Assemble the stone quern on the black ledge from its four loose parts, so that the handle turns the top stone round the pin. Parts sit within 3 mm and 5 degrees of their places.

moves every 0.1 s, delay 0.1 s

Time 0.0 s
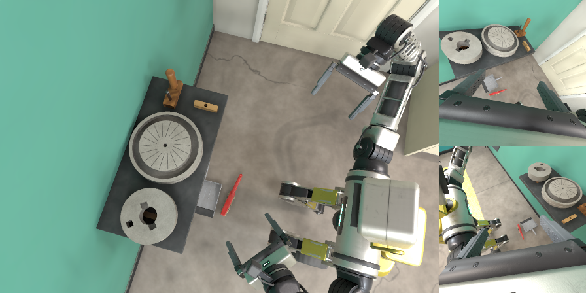C576 R577684325453567443417489555110e648702369 L519690245466564568581483556110e534706156

hold
R500498500 L500499500
R500495500e500495500 L500495500e500495500
R500490500e500490501 L500489500e500489500
R500484500e500484501 L500484500e500483499
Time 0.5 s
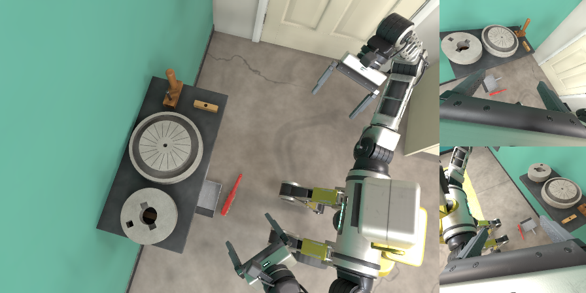C576 R577682325453567443417489555110e648701369 L519689245466564568581483556110e534705157

R500479500e500480500 L500480500e500479500
R500476500e500476498 L500476500e500477501
R500475500e501475497 L500474500e499477503
R500477500e500477499 L500477500e499479502
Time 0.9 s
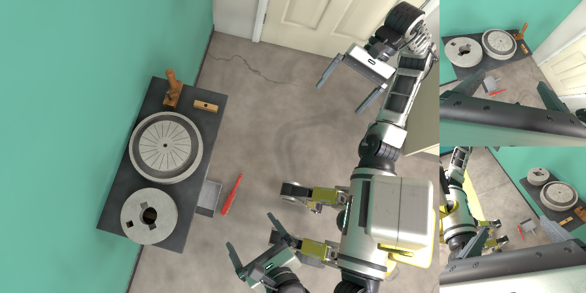C576 R577672325453567443417489555110e648692369 L519679245466564568581483556110e534697157

R500480500e500480500 L500480500e500480500
R500480500e500480500 L500481500e500480500
R500479500e500479500 L500479500e500479500
R500479500e500479500 L500478500e500478500
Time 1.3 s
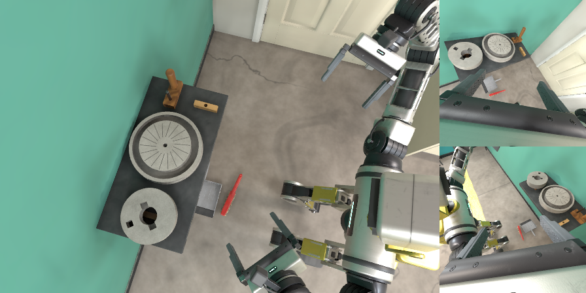C576 R577663325453567443417489555110e648682368 L519670245466564568581483556110e534687157

R500481500e500481501 L500480500e500480499
R500480500e500480501 L500481500e500480499
R500477500e500478500 L500478500e500478500
R500477500e500478499 L500477500e500478500
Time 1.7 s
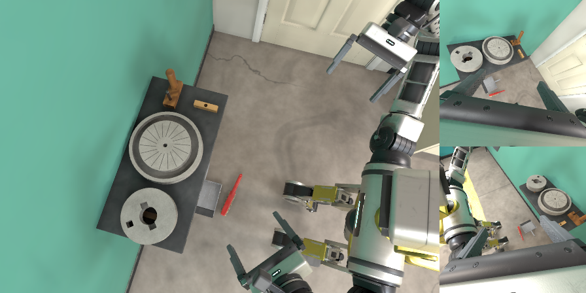C576 R577654325453567443417489555110e649673368 L519660245466564568581483556110e534678157

R500481500e500481500 L500480500e500480500
R500482500e500482501 L500482500e500481499
R500479500e500479500 L500479500e500479500
R500479500e500478500 L500479500e500479500
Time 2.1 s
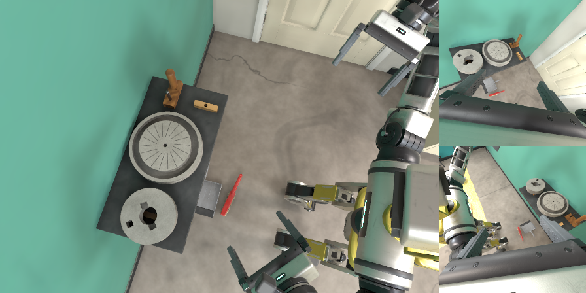C576 R577645325453567443417489555110e648664368 L519651245466564568581483556110e534669157

R500479500e500479500 L500479500e500479500
R500480500e500480500 L500480500e500479499
R500482500e500482501 L500482500e501480499
R500486500e499486502 L500486500e501483497
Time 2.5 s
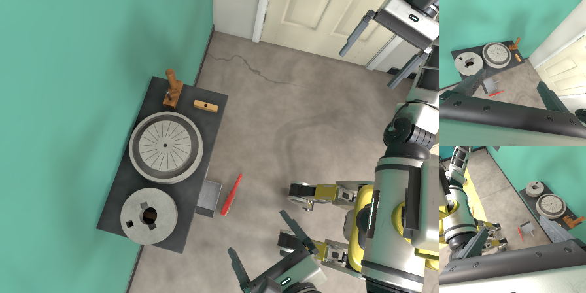C576 R577636325453567443417489555110e649655368 L519642245466564568581483556110e534660157

R500490500e499491502 L500491500e500489498
L500496500
hold
hold
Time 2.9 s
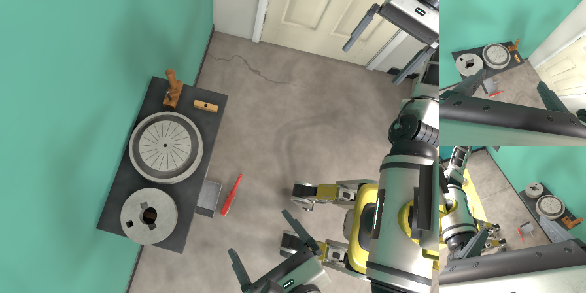C576 R577633325453567443418489555110e648651369 L519639245466564568581483556110e534655156

hold
hold
B501500497
B503500487
B507500474
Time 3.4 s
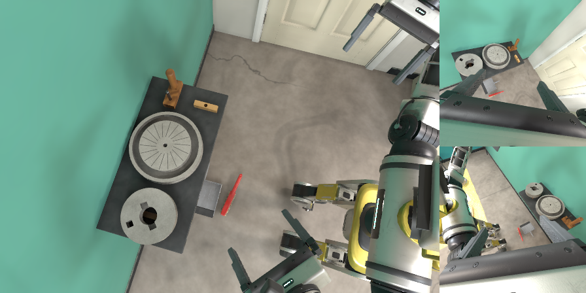C576 R578632326452567443418489556110e648651369 L518639245466564569581483556110e534655157

R500500501 B511500461
L499500502 B515499449
B517499439
B519499432
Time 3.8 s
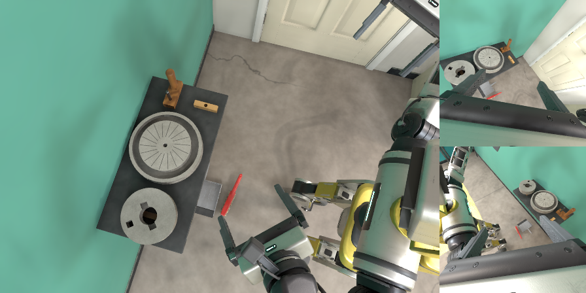C576 R584632332445567450426489566110e658651367 L514639261475564572588483545110e520655169

R501500500 B520499428
B520498427
B520498428
B519499431
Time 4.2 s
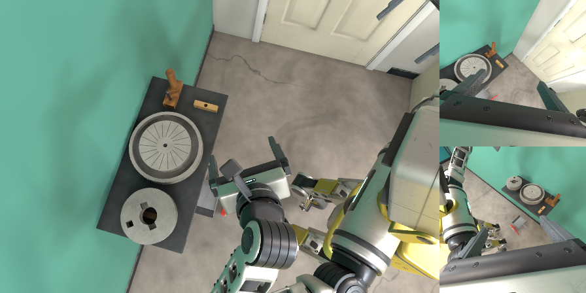C576 R595632342436567463442489581110e675651359 L512639287492564576596483524110e498655195

B517499437
B515499446
B512500457
B508500470
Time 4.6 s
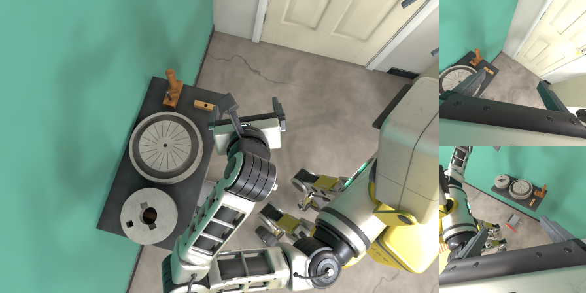C576 R607632348430567475458489590110e689651350 L515639309506565576598483507110e483655223

B504500483
R499500499 L500499498
R499500500
hold
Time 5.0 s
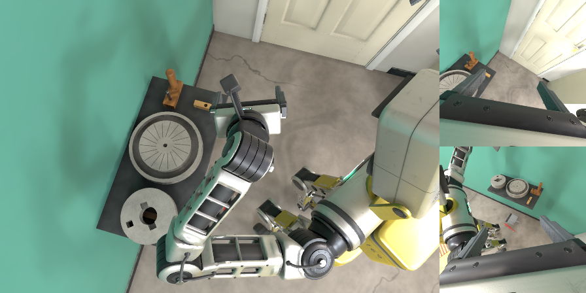C576 R609632349429567479462489592110e693651346 L516639314509564576599483502110e480655232

hold
hold
L495508504500499500496
L488516508500497501489
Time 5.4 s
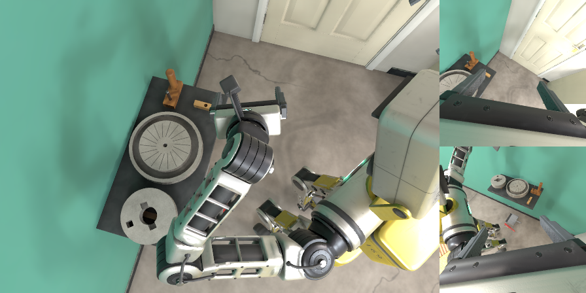C576 R609632349429567478462489592110e692651346 L516639314509564576599483502110e480655232

L481526513499495502500
L477532517500495502492
L474537520500494502500
L472538520500493502492
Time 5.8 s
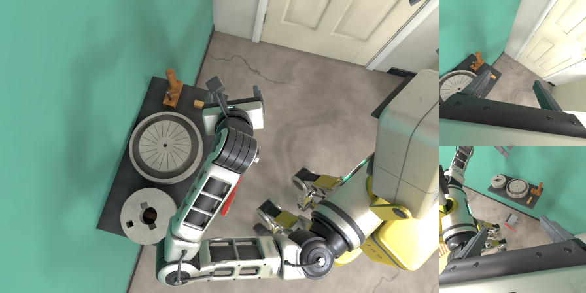C576 R609632349429567479462489592110e692651346 L507651320502565576599486509091e479660230

L472539520499493502500
L472539520499493502492
L472539520500493502500
L472539520500493503492
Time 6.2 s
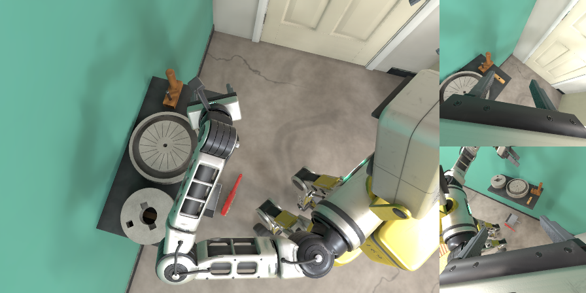C576 R609632349429567479462489592110e692651346 L495668330492566575597489520075e477668230

L472539520500493503500
L472539520500493502492
L472539520499493502500e500512509
L472539520499493502491e500510509
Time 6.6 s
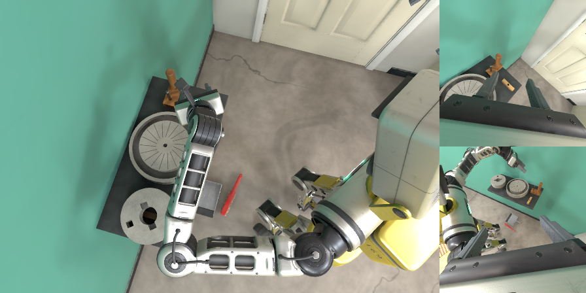C576 R609632349429567479462489592110e692651346 L481688340481566573595493531059e477677233

L472539520500493502500e501513512
L472539520500493503492
L472539520500493503500
L472539520500493502493
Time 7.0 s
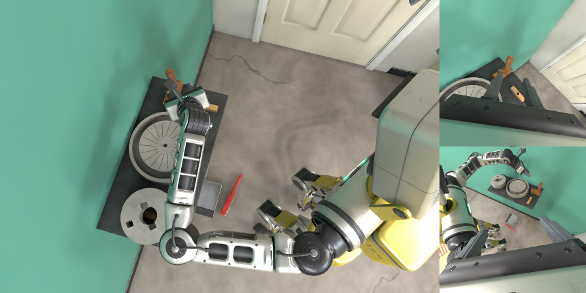C576 R609632349429567479462489592110e692651346 L470703347472565570592496540042e477681238

L472538520500493502500
L473538520500493502496
L477537519500494502500
L481535517500496501500
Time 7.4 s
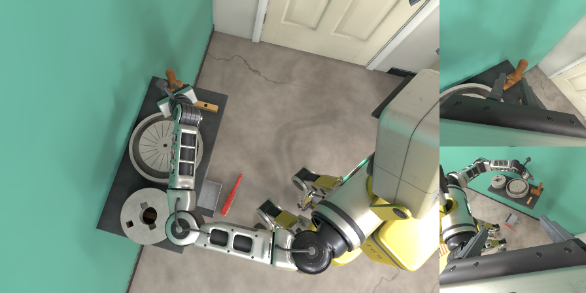C576 R609632349429567479462489592110e692651346 L458720356464565567587499549031e480688246

L486532515500497501500
L490528512
L494520509
L497514506
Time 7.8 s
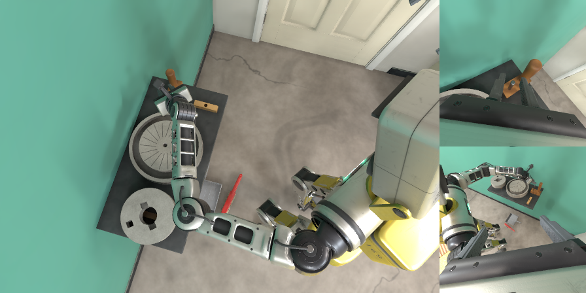C576 R609632349429567479462489592110e692651346 L452735362461565565586500552031e484695255

hold
L500502501
hold
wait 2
L500508502
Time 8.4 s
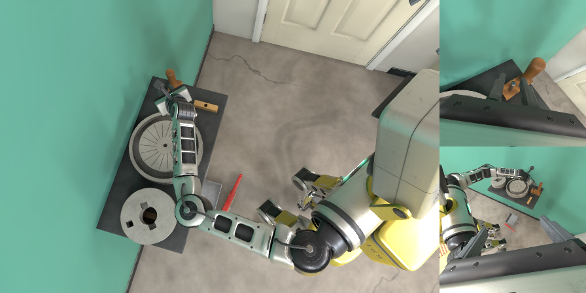C576 R609632349429567479462489592110e692651346 L452736363460565565586500552031e484696256

L500517505
L499522507501501500500
L499521507e505505509
L499518505e504503508
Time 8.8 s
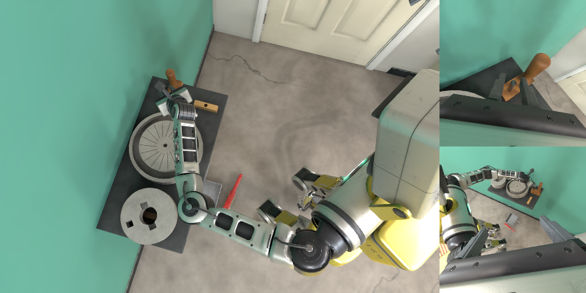C576 R609632349429567479462489592110e692651346 L452742365461564566586500551031e486699258

L498511504e504504507
L499507502
hold
hold
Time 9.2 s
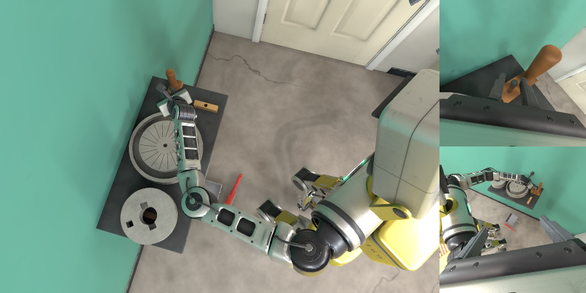C576 R609632349429567479462489592110e692651346 L451748367461564566586500551031e488700261

L500499500500500500469
hold
hold
hold
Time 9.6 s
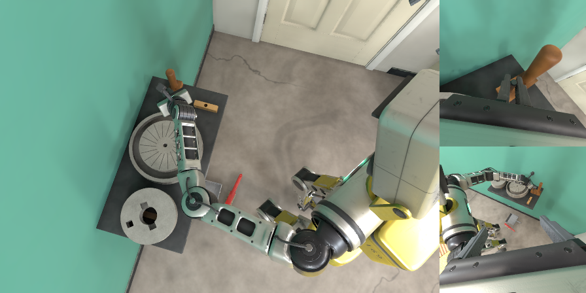C576 R609632349429567479462489592110e692651346 L451748367461564566586500551011e488700261

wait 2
L500490500
L500480500
L500468499
L500462494
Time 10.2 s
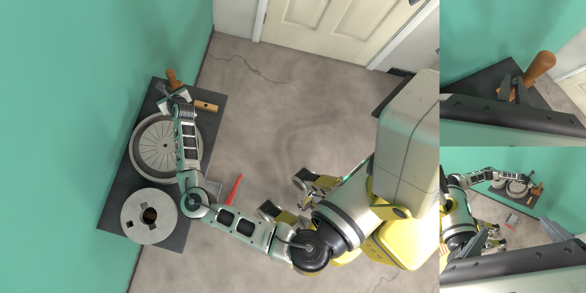C576 R609632349429567478462489592110e692651346 L451744367461564566586500551011e487699260

L499464481
L498473466500499500500
L498486456500498500500
L498495451500497500500
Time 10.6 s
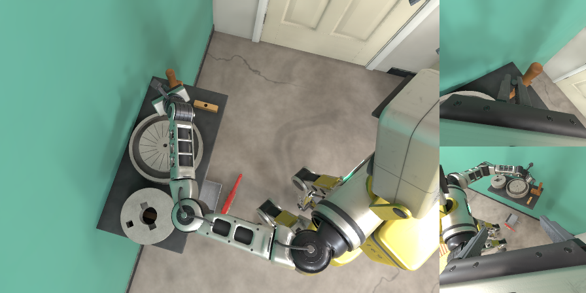C576 R609632349429567478462489592110e692651346 L451729359460564566586500552011e482693251

L499500450
L499500450500498499500e497493451
L498501451499498499500e500491453
L498501454499498500500e503492456
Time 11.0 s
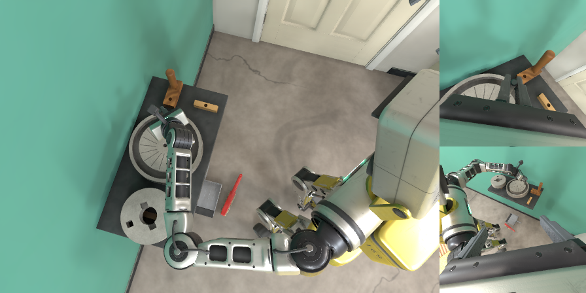C576 R609632349429567478462489592110e692651346 L450728337458564565584500555011e479691230

L499506462500498500500e505495463
L499511472e505497474
L499512485
L500512494
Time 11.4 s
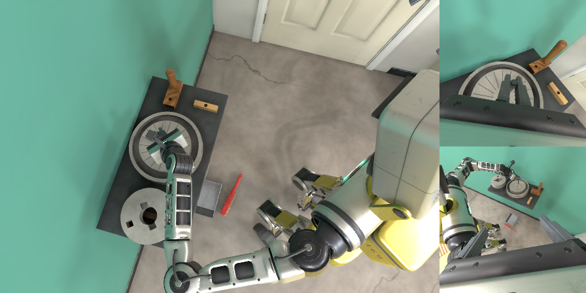C576 R609632349429567478462489592110e692651346 L450730321456564564582500557011e480689214

L500508498
hold
L500500500
hold
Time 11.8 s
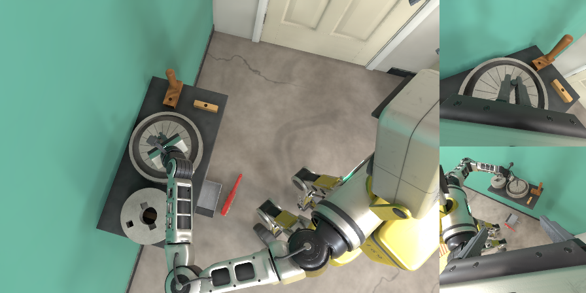C576 R609632349429567479462489592110e692651346 L449733319457564563582500557011e481689213

hold
L500503500
L500508500
L500510500
L500511500
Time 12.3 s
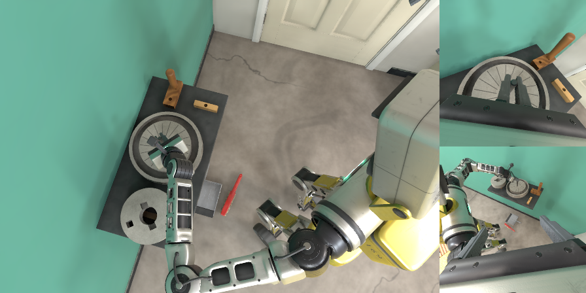C576 R609632349429567479462489592110e692651346 L449735319457564563582500557011e481690213

L501513500
L500514500
L500514500
L500512500
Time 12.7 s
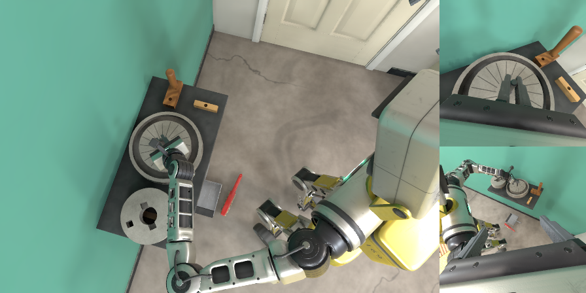C576 R609632349429567479462489592110e692651346 L449742319457564563582500557011e481693214

L501506500
hold
L500502500
hold
L500502500500500499515
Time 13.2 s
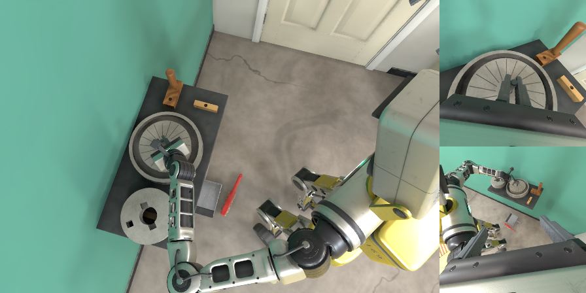C576 R609632349429567479462489592110e692651346 L450743319456564564582500557011e481693214

hold
hold
hold
L500497500
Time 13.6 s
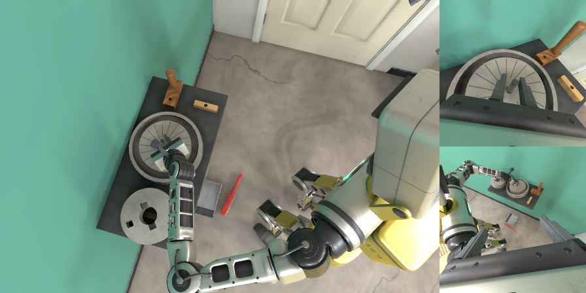C576 R609632349429567478462489592110e692651346 L450744319457564564582499557026e481693214

L500489499
L501480496499499500500
L500477486496498497500
L498478475494496493497
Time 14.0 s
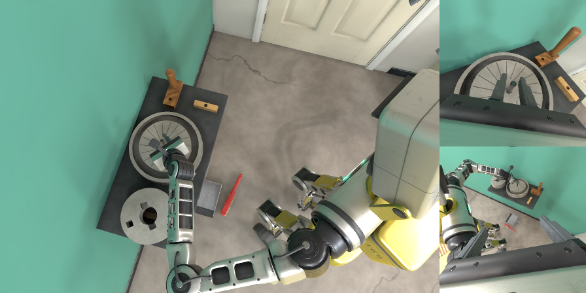C576 R609632349429567478462489592110e692651346 L450738318457565562582500557026e481692213

L495487465491494490500
L494498460489494489500
L493502458488493488500
L493502458488493488500
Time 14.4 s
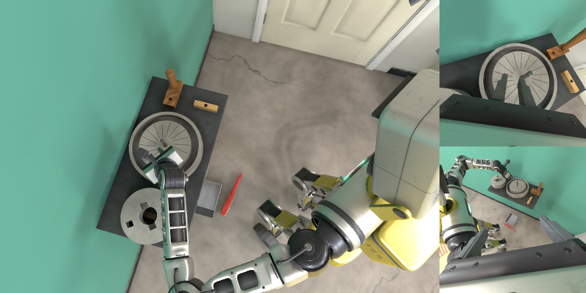C576 R609632349429567478462489592110e692651346 L448734302463579549576497564023e482685206

L494502458488493488500
L494502458488493487497
L494501458488493487500
L494501458488493488500
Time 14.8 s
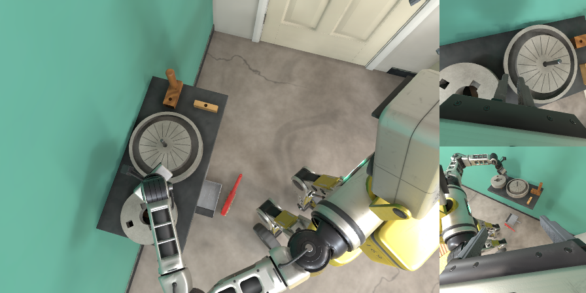C576 R609632349429567478462489592110e692651346 L445734284475592530568495573020e484682200

L494501458488493488500
L494501458488493488500
L494503458488493488500
L495507460489493489500
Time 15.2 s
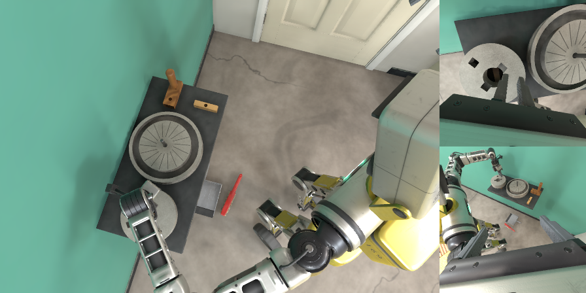C576 R609632349429567479462489592110e692651346 L442735265490599511559497580020e485680198

L497517472492495492500
L498526484495497495500
L499524494
L500517499
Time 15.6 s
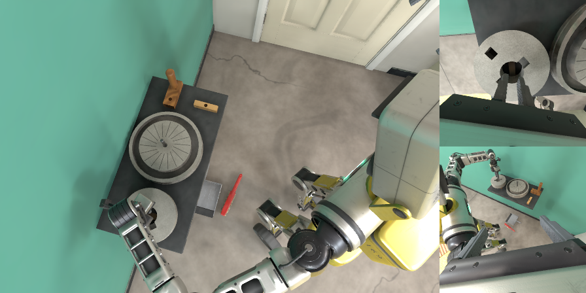C576 R609632349429567479462489592110e692651346 L441743254501600500554500584020e485681198

L500508500
hold
hold
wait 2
L500507500
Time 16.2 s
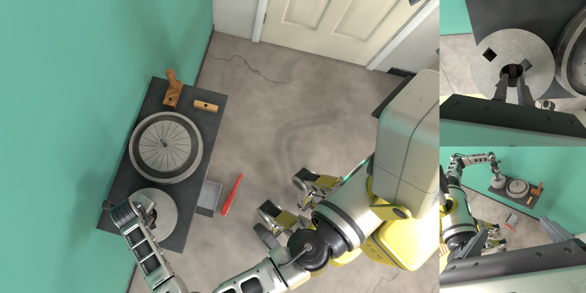C576 R609632349429567479462489592110e692651346 L441746254500600500554500584020e485682198

L500514500
L500518500
L500518500e498499503
L500515500e499499502
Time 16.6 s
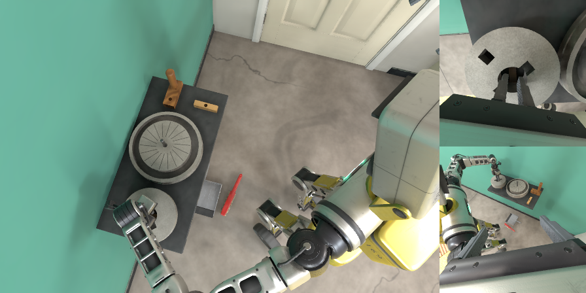C576 R609632349429567479462489592110e692651346 L441752254501600500554500584020e485683199

L500510500500500501532
hold
L500500500
hold
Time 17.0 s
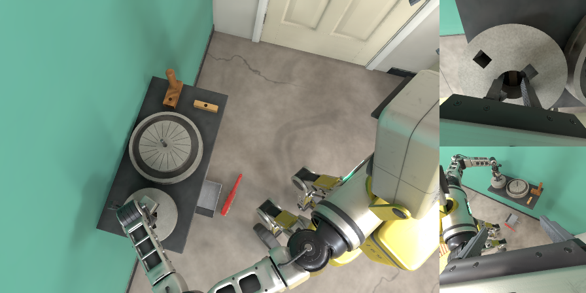C576 R609632349429567479462489592110e692651346 L441756254500600500554500584037e485683200

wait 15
L500488501
L500476501
L500460503500500500500
L501448508501502501500
L503450519501506501500
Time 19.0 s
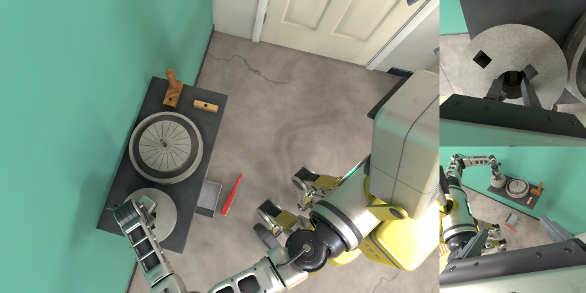C576 R608632349429567479462489592110e692651346 L441750254501600499554501584037e485682199

L505456530501510501500
L507462540501513500500
L508465545501515501500
L508470547501515501500
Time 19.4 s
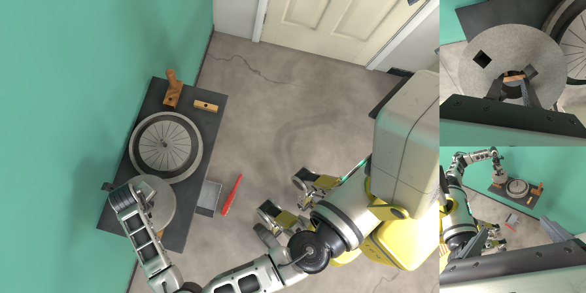C576 R608632349429567479462489592110e692651346 L443735265501600499565500576037e482681205

L509474547501515501500
L509479548501515500500
L510483549501515500500
L510486550501515501500
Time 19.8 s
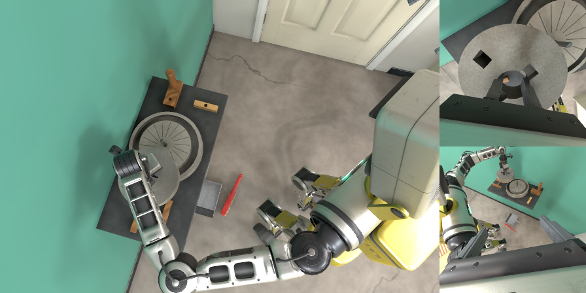C576 R608632349429567479462489592110e692651346 L446728286501600499581500559037e478681222

L510488549501515501500
L509490548501515501500
L508493545501513501500
L507505532501509501500
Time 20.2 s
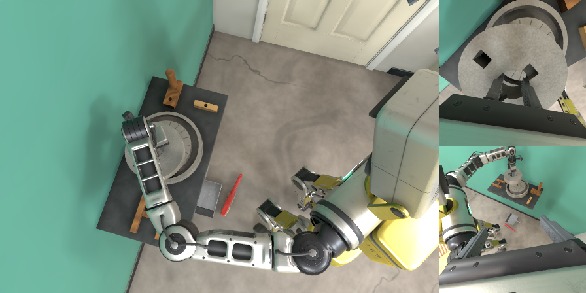C576 R608632349429567479462489592110e692651346 L450728309500600499593500536037e479681246

L504516517501505501500
L501523504
L500520500
L501513499501499500500
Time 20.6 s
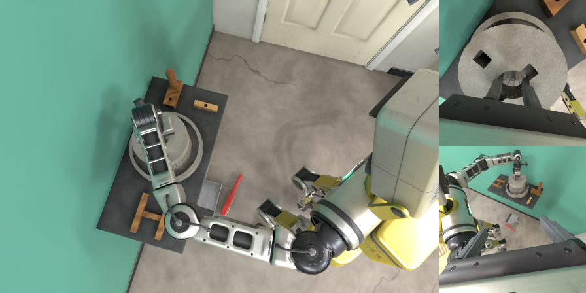C576 R608632349429567478462489592110e692651346 L451738316500600499596500529037e480685250

L501505500
L501496500
hold
L501488500
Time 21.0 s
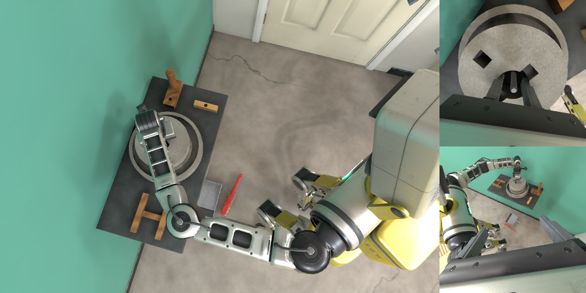C576 R608632349429567478462489592110e692651346 L452746316500600500596500530037e480688250

hold
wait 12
L501491501
L502494501
L502496501
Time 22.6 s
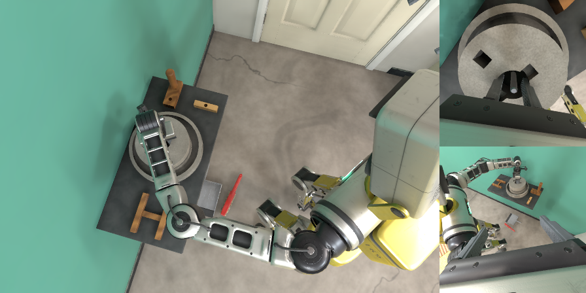C576 R608632349429567478462489592110e692651346 L452746316500600500595500530037e480688250

L501496501
L500497501
L501500500500501500500
L501501500
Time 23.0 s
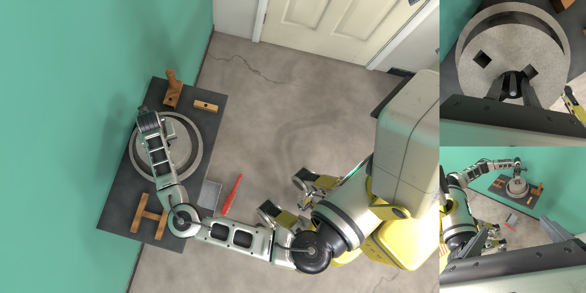C576 R609632349429567478462489592110e692651346 L452747316500600500595500530037e481689250

L501501500500501500490
L501501500500501500490
L501503499500501500496
L500503498500500500500
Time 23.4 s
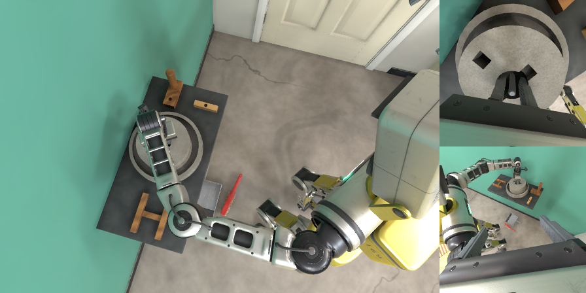C576 R609633349429567479462489592110e692651346 L452747317500600500596500529024e481689250

hold
hold
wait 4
L500500499
hold
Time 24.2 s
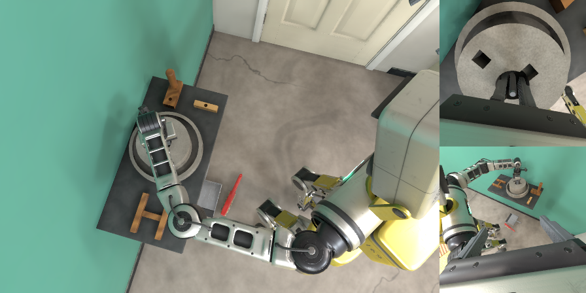C576 R609632349429567479462489592110e692651346 L452748316500600500596500529023e481689250

hold
hold
L500489500
L500476500
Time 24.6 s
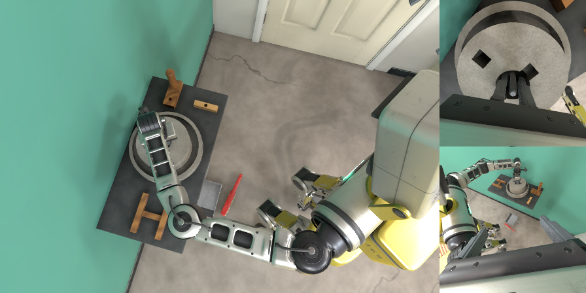C576 R609632349429567478462489592110e692651346 L452748316500600500596500529023e481690250

L500464501
L502458502501499501503
L508466510503494503500
L513480517506490506500
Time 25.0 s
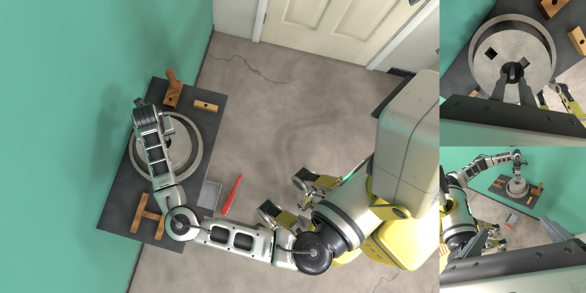C576 R609632349429567478462489592110e692651346 L452732317498600502595501531026e480684249

L517493522508487508500
L517501523508486509503
L518505524508486509500
L518505524509486509500
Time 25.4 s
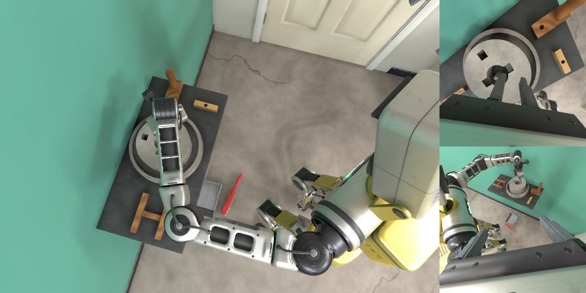C576 R609632349429567478462489592110e692651346 L460729326485598511587508549029e479683249

L518505523509486508500e503503509
L517505523509486508504e504503513
L518504523509486509500e505504515
L518505522509485509500
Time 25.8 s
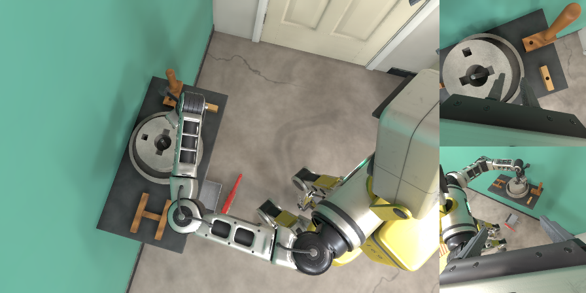C576 R609633349429567479462489592110e692651346 L468732336469593519573510568033e481685253

L517504522509485509500
L517504522509486509504
L518504522508486509500
L518504521508486508500
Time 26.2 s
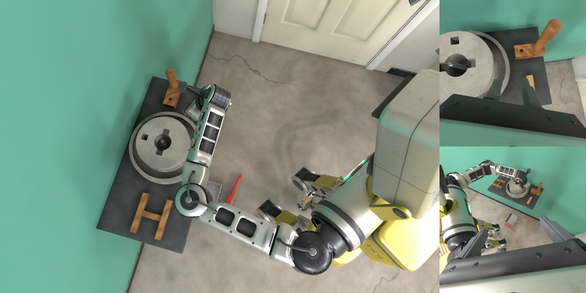C576 R609632349429567479462489592110e692651346 L475733346452585523555509583037e485688262

L517507521509486509500
L517512521509486509503
L516522518508487508500
L513530515506490506500e521509523
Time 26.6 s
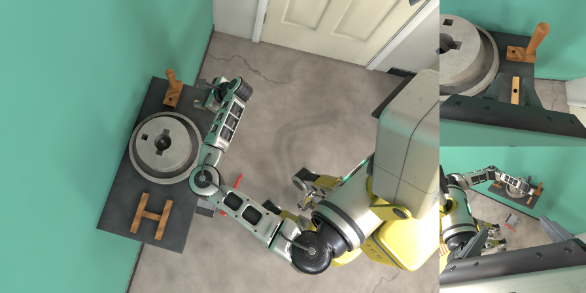C576 R609632349429567479462489592110e692651346 L483738355437575521535503594040e493692274

L508535509504494504500e516508516
L503533504e510507508
L501527500e506505505
L500518500e503502502
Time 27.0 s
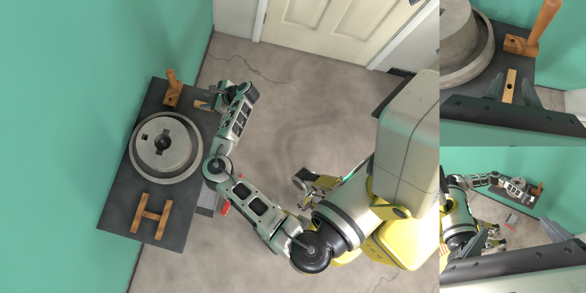C576 R609632349429567479462489592110e692651346 L486752359432570519527500596040e500696282

L500509500
hold
hold
hold
hold
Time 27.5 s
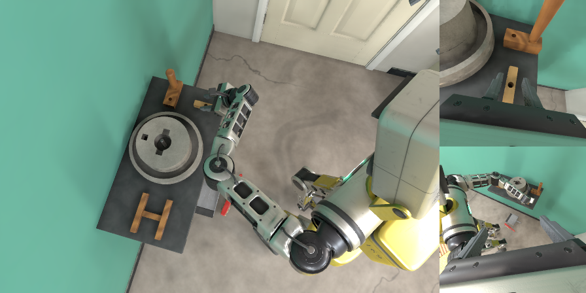C576 R609632349429567478462489592110e692651346 L486756359432571520528500596040e501697282

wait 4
L500508500
L500517500
L501519500
L501514500
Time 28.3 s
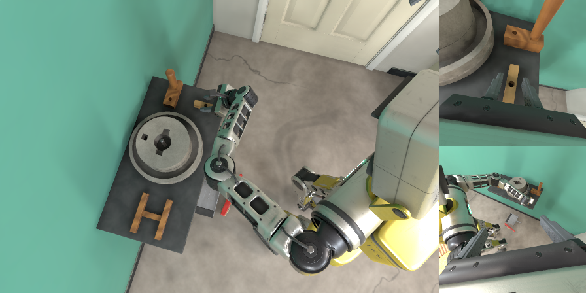C576 R609632349429567479462489592110e692651346 L486759359432571520528500596040e502699282

L501508500
hold
hold
L500500500500500500460
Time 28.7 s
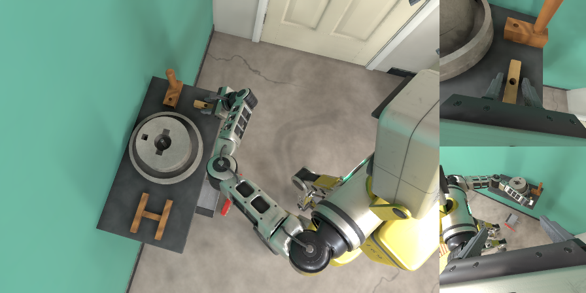C576 R609632349429567479462489592110e692651346 L486763359432571520528500596040e503701283

hold
hold
hold
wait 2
L500489500500502500500
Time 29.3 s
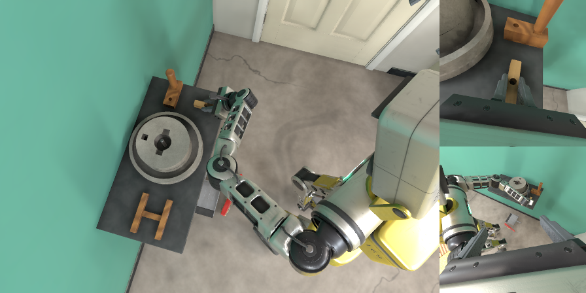C576 R609632349429567479462489592110e692651346 L486763359432571520528500596021e503701283

L500477500500505500500
L498465500500509500500
L497458498500512500500
L492459493500515499500
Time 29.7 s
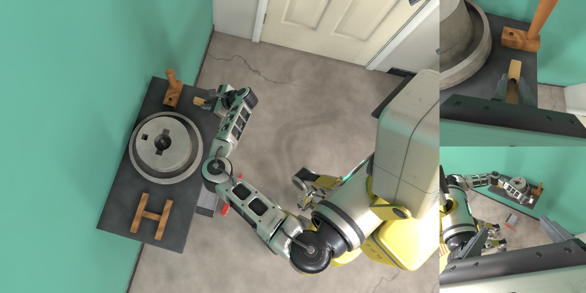C576 R609632349429567478462489592110e692651346 L486754359434570525535500594021e498696280

L488466489499518500500
L485473485499519500500
L484478483500518500500
L484481482500518500500
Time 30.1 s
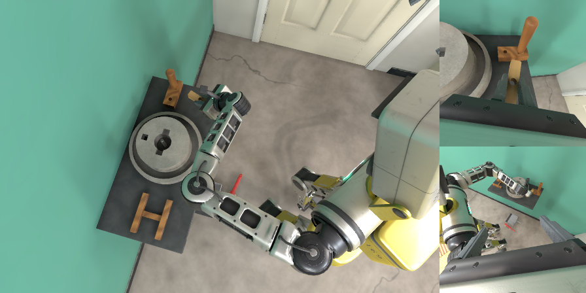C576 R609632349429567478462489592110e692651346 L481739354442571540558501582021e486686266

L484483482500519500500e484485458
L484486482500519499500e487486456
L483488482500518499500e491490459
L483491481500518500500e494492460
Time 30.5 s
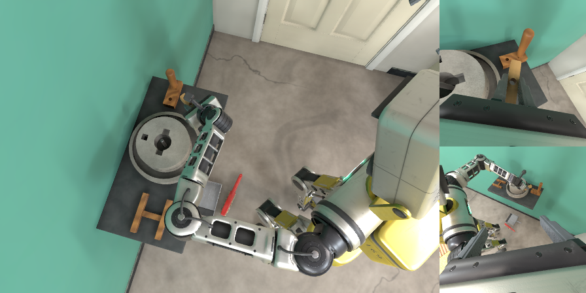C576 R609632349429567478462489592110e692651346 L474731346456571555578500562021e479680247

L485494481500519500500e496491463
L485497481500519500500
L485498481500519500500
L484499481500519500500
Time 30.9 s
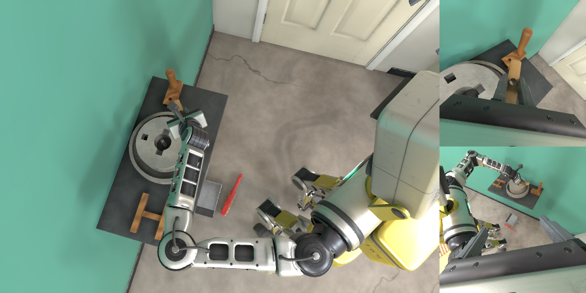C576 R609632349429567478462489592110e692651346 L467728338473571565593500538021e477677231

L485500481500519500500
L485500481500519500500
L485500480500519501500
L486500480500519501500
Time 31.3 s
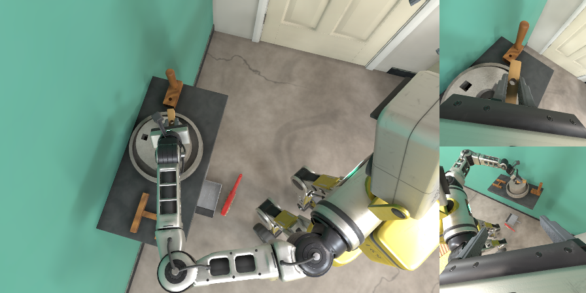C576 R609632349429567478462489592110e692651346 L460728330493571570599500511021e478677221

L486501480500519500500
L487503481500518500500
L488506483500516500500
L493510490500511500500
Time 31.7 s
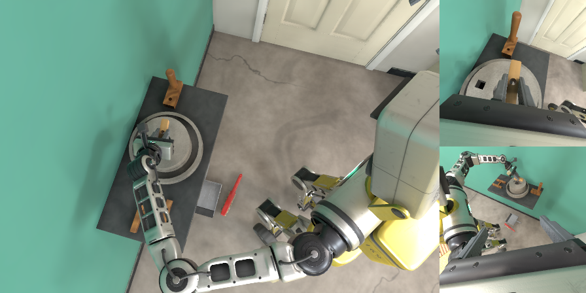C576 R609632349429567479462489592110e692651346 L454728321512571570599500483021e478680218

L498512496
L500508499
hold
hold
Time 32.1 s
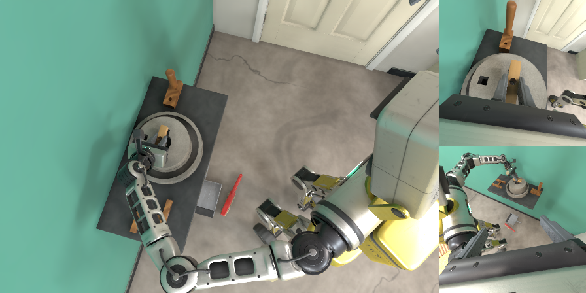C576 R609632349429567478462489592110e692651346 L452732318519571568597500474021e478683219

hold
hold
L500505501500501500500
L500510501
L501512501
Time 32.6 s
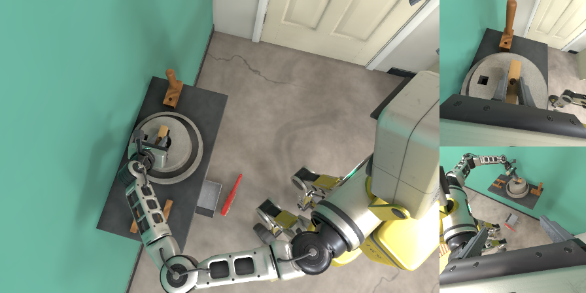C576 R609632349429567479462489592110e692651346 L452734318519571568596500473021e478683219

L500512500
L500512500
L500512500
L500511500
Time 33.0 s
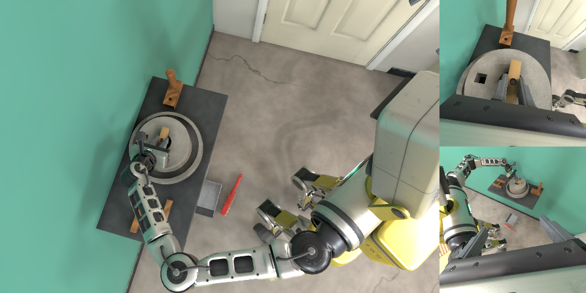C576 R609632349429567479462489592110e692651346 L452739318519571568596500473021e478685220

L500510500
hold
L500502500
hold
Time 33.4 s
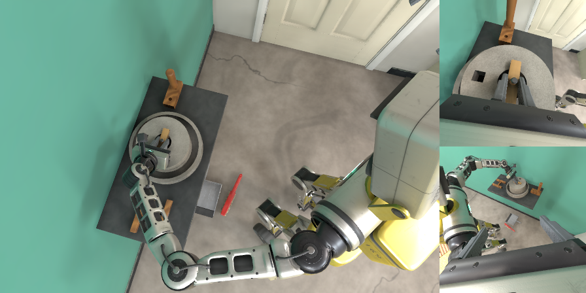C576 R609632349429567479462489592110e692651346 L452742318519570568596500473021e479687221

hold
L500502500500500500510
L500501500500500500507
L500501500
hold
L500494500
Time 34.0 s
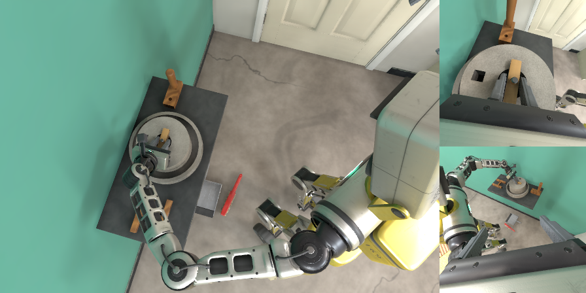C576 R609632349429567478462489592110e692651346 L452743318519570568596500473028e479687221

L500484500e499490499
L500472504500499500500
L502464513501496500500
L505469525501490500507
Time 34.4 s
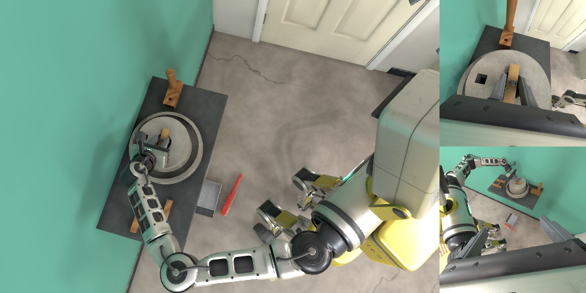C576 R609632349429567479462489592110e692651346 L452736319519570569597500474028e478683220

L507482538502485501500
L508492546502482501505
L508496548502481500500
L508496548503480500505
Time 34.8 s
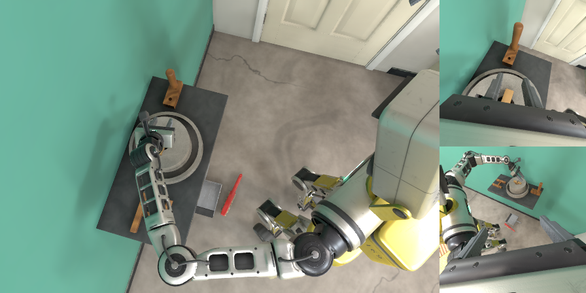C576 R609632349429567479462489592110e692651346 L455727334504569572600501494040e477679227

L509496548503480500500
L509496548503481500505
L508496547502481500500
L504501543502483500500e512498548
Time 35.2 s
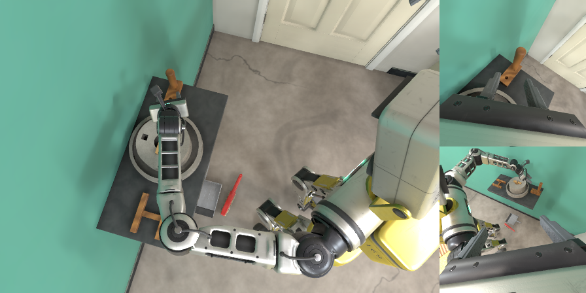C576 R609632349429567479462489592110e692651346 L459725355483566573598501522050e478673245

L500511536502488500500e513507542
L497518526501493500500e512512531
L496517515e508510520
L496510507500498501503e505507510
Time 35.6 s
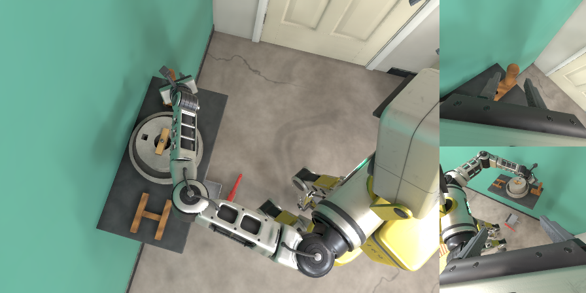C576 R609633349429567479462489592110e692651346 L460729371470564570592500539050e484675263

L498505502e502504503
L499502500500500500500
hold
hold
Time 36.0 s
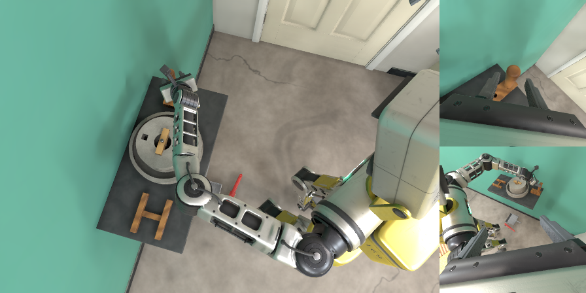C576 R609632349429567479462489592110e692651346 L459731373469564570591500540053e485677265

hold
L498509504
L495519510
L494524513
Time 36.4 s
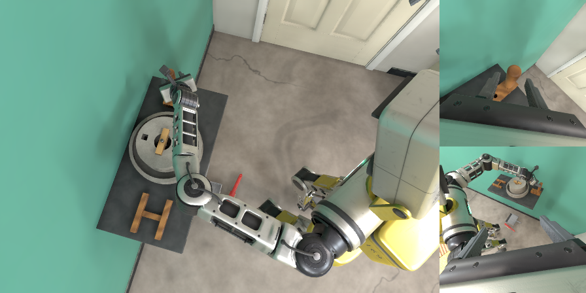C576 R609632349429567479462489592110e692651346 L459733373469564570591500540053e485678266

L494522513500499500500
L495517511
L496512510
L497506505
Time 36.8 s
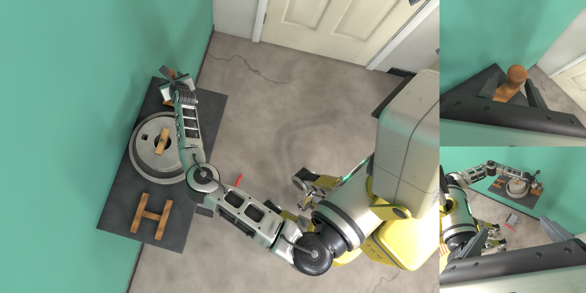C576 R609632349429567479462489592110e692651346 L456742379469565570591500541053e491685274

L499502501
hold
L500500500500500500460
L500500501500500500460
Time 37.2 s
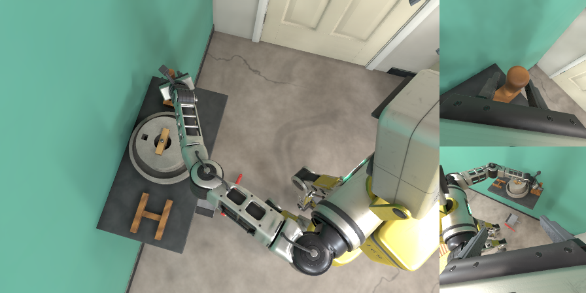C576 R609632349429567479462489592110e692651346 L456744380468564570591500541053e492687276

L500500500500500500462
L500500500
hold
hold
hold
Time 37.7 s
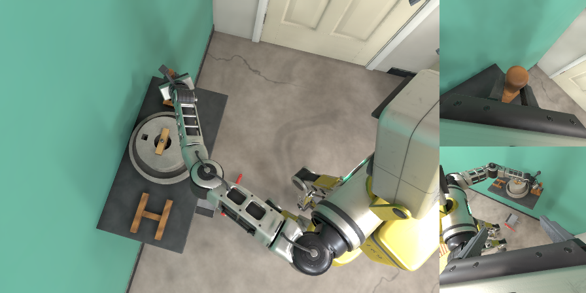C576 R609632349429567479462489592110e692651346 L455744380468564570591500541030e492687276

hold
L500490500
L500479500
L499466498
L498458494
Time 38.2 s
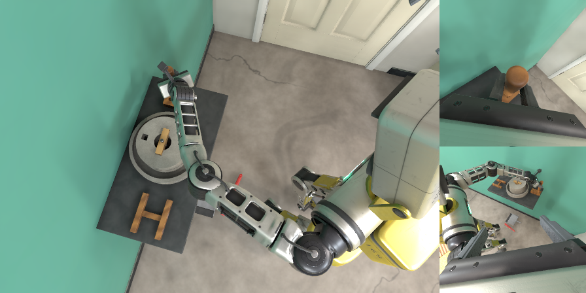C576 R609632349429567478462489592110e692651346 L456738380468564570591500541030e491684275

L494457483
L489463471e482474467
L485470461
L484477456
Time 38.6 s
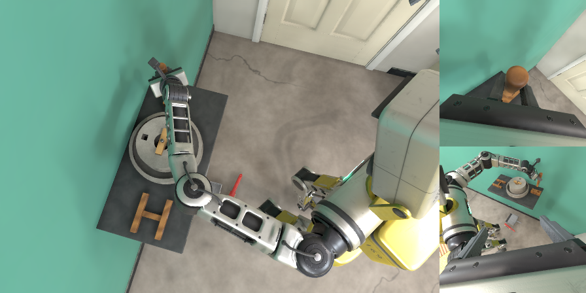C576 R609632349429567478462489592110e692651346 L452720371468564570591500541030e485673265

L483485454
L482492452
L482497451500500499500
L482499451
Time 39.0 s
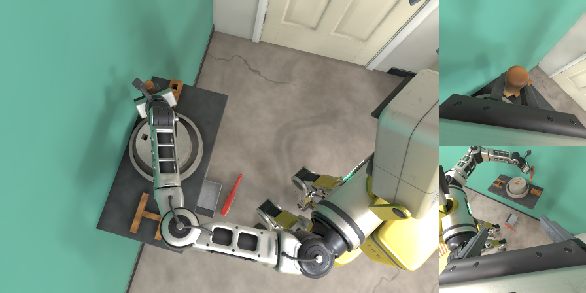C576 R609632349429567478462489592110e692651346 L444714350468564570591500541030e479669245

L482500452e499499456
L483501454
L485504461
L488507470500499500500
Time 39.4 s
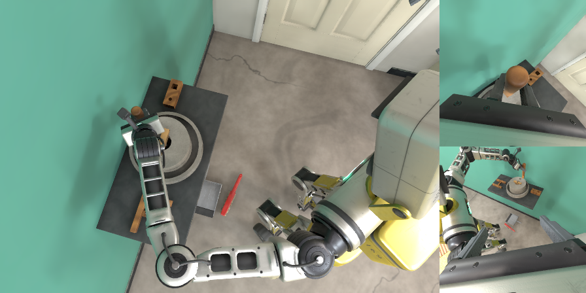C576 R609632349429567478462489592110e692651346 L437714330469564570591500541030e478669226

L494510483
L498511494
L500508499
hold
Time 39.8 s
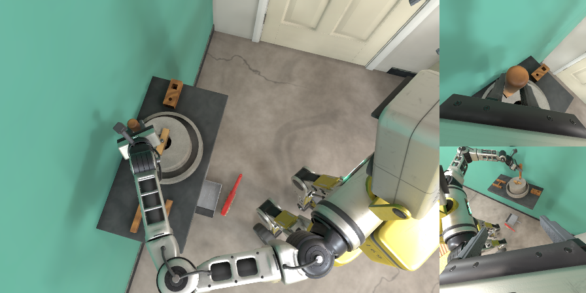C576 R609632349429567478462489592110e692651346 L434719324468564570591500542030e478672219

L500500500
hold
hold
L499504500
L499508500500501500500
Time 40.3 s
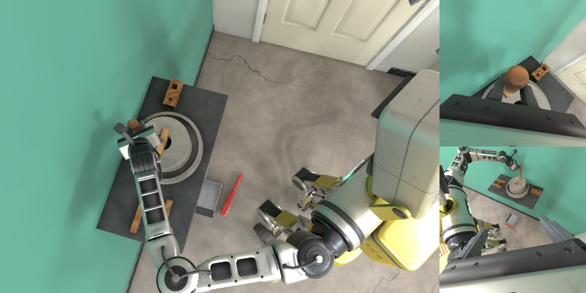C576 R609632349429567479462489592110e692651346 L434719324468564570591500542030e478672219

L500510500
L500510500
L500512500
L500514500
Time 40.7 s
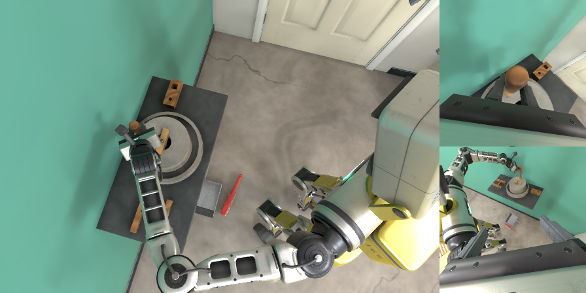C576 R609632349429567479462489592110e692651346 L434724324469564570591500541030e478674220

L500513500
L500510500
L500506500
L500502500
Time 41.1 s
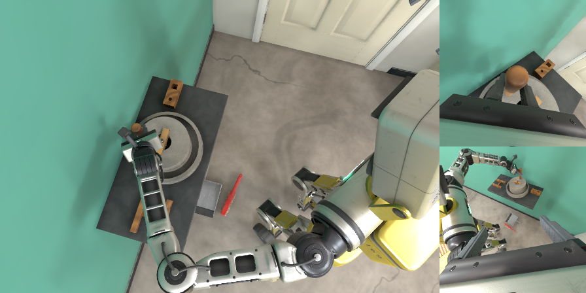C576 R609632349429567479462489592110e692651346 L434728324469564570591500541030e478675221

hold
hold
L500502499500500500523
hold
hold
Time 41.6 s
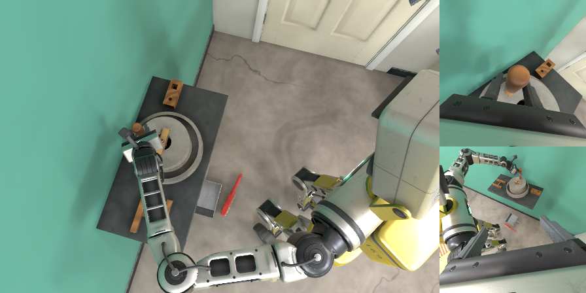C576 R609632349429567478462489592110e692651346 L434729324468564570591500541053e478675220

hold
L502496497500500500506
L505490490
L508483481500500500512
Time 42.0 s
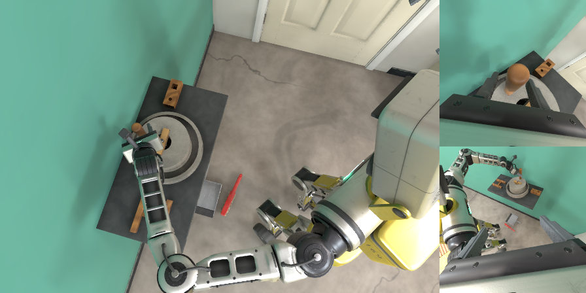C576 R609632349429567478462489592110e692651346 L435728323469564570591500541059e478675220

L512477473
L516473467500500500511
L518473463
L517477465500500499506
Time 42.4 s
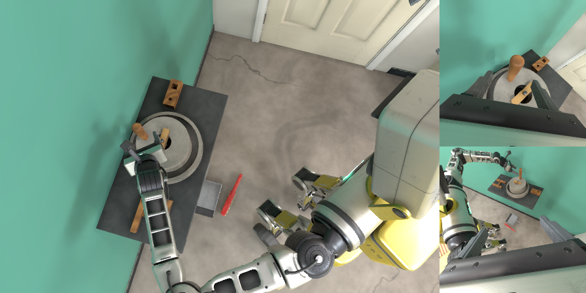C576 R609632349429567478462489592110e692651346 L440717310468564570591500542082e482673206

L514481470
L511486477
L508490484
L505494491
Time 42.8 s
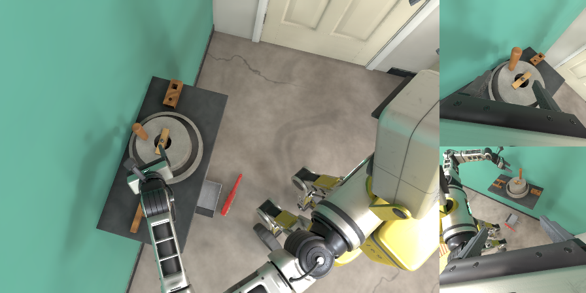C576 R609632349429567478462489592110e692651346 L446710298468564570591499542088e488674193

hold
L500500500499500500503
hold
hold
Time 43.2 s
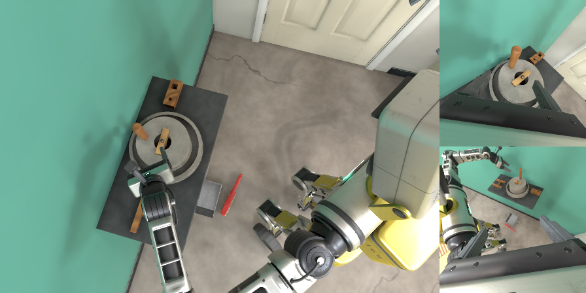C576 R609632349429567478462489592110e692651346 L447709296468565569591500542091e490675190

hold
hold
hold
hold
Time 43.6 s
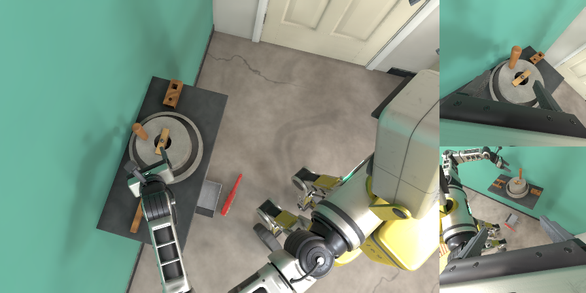C576 R609632349429567479462489592110e692651346 L447709296468565569591500542091e489675191

hold
hold
hold
hold
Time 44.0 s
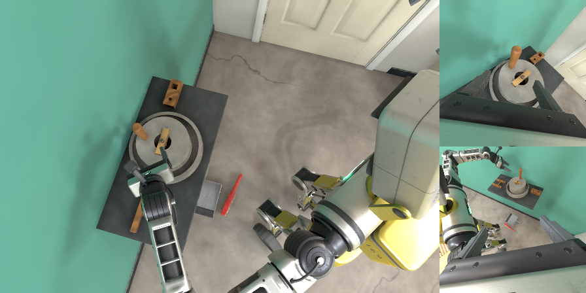C576 R609632349429567479462489592110e692651346 L447709296468565569591500542091e489675191

done
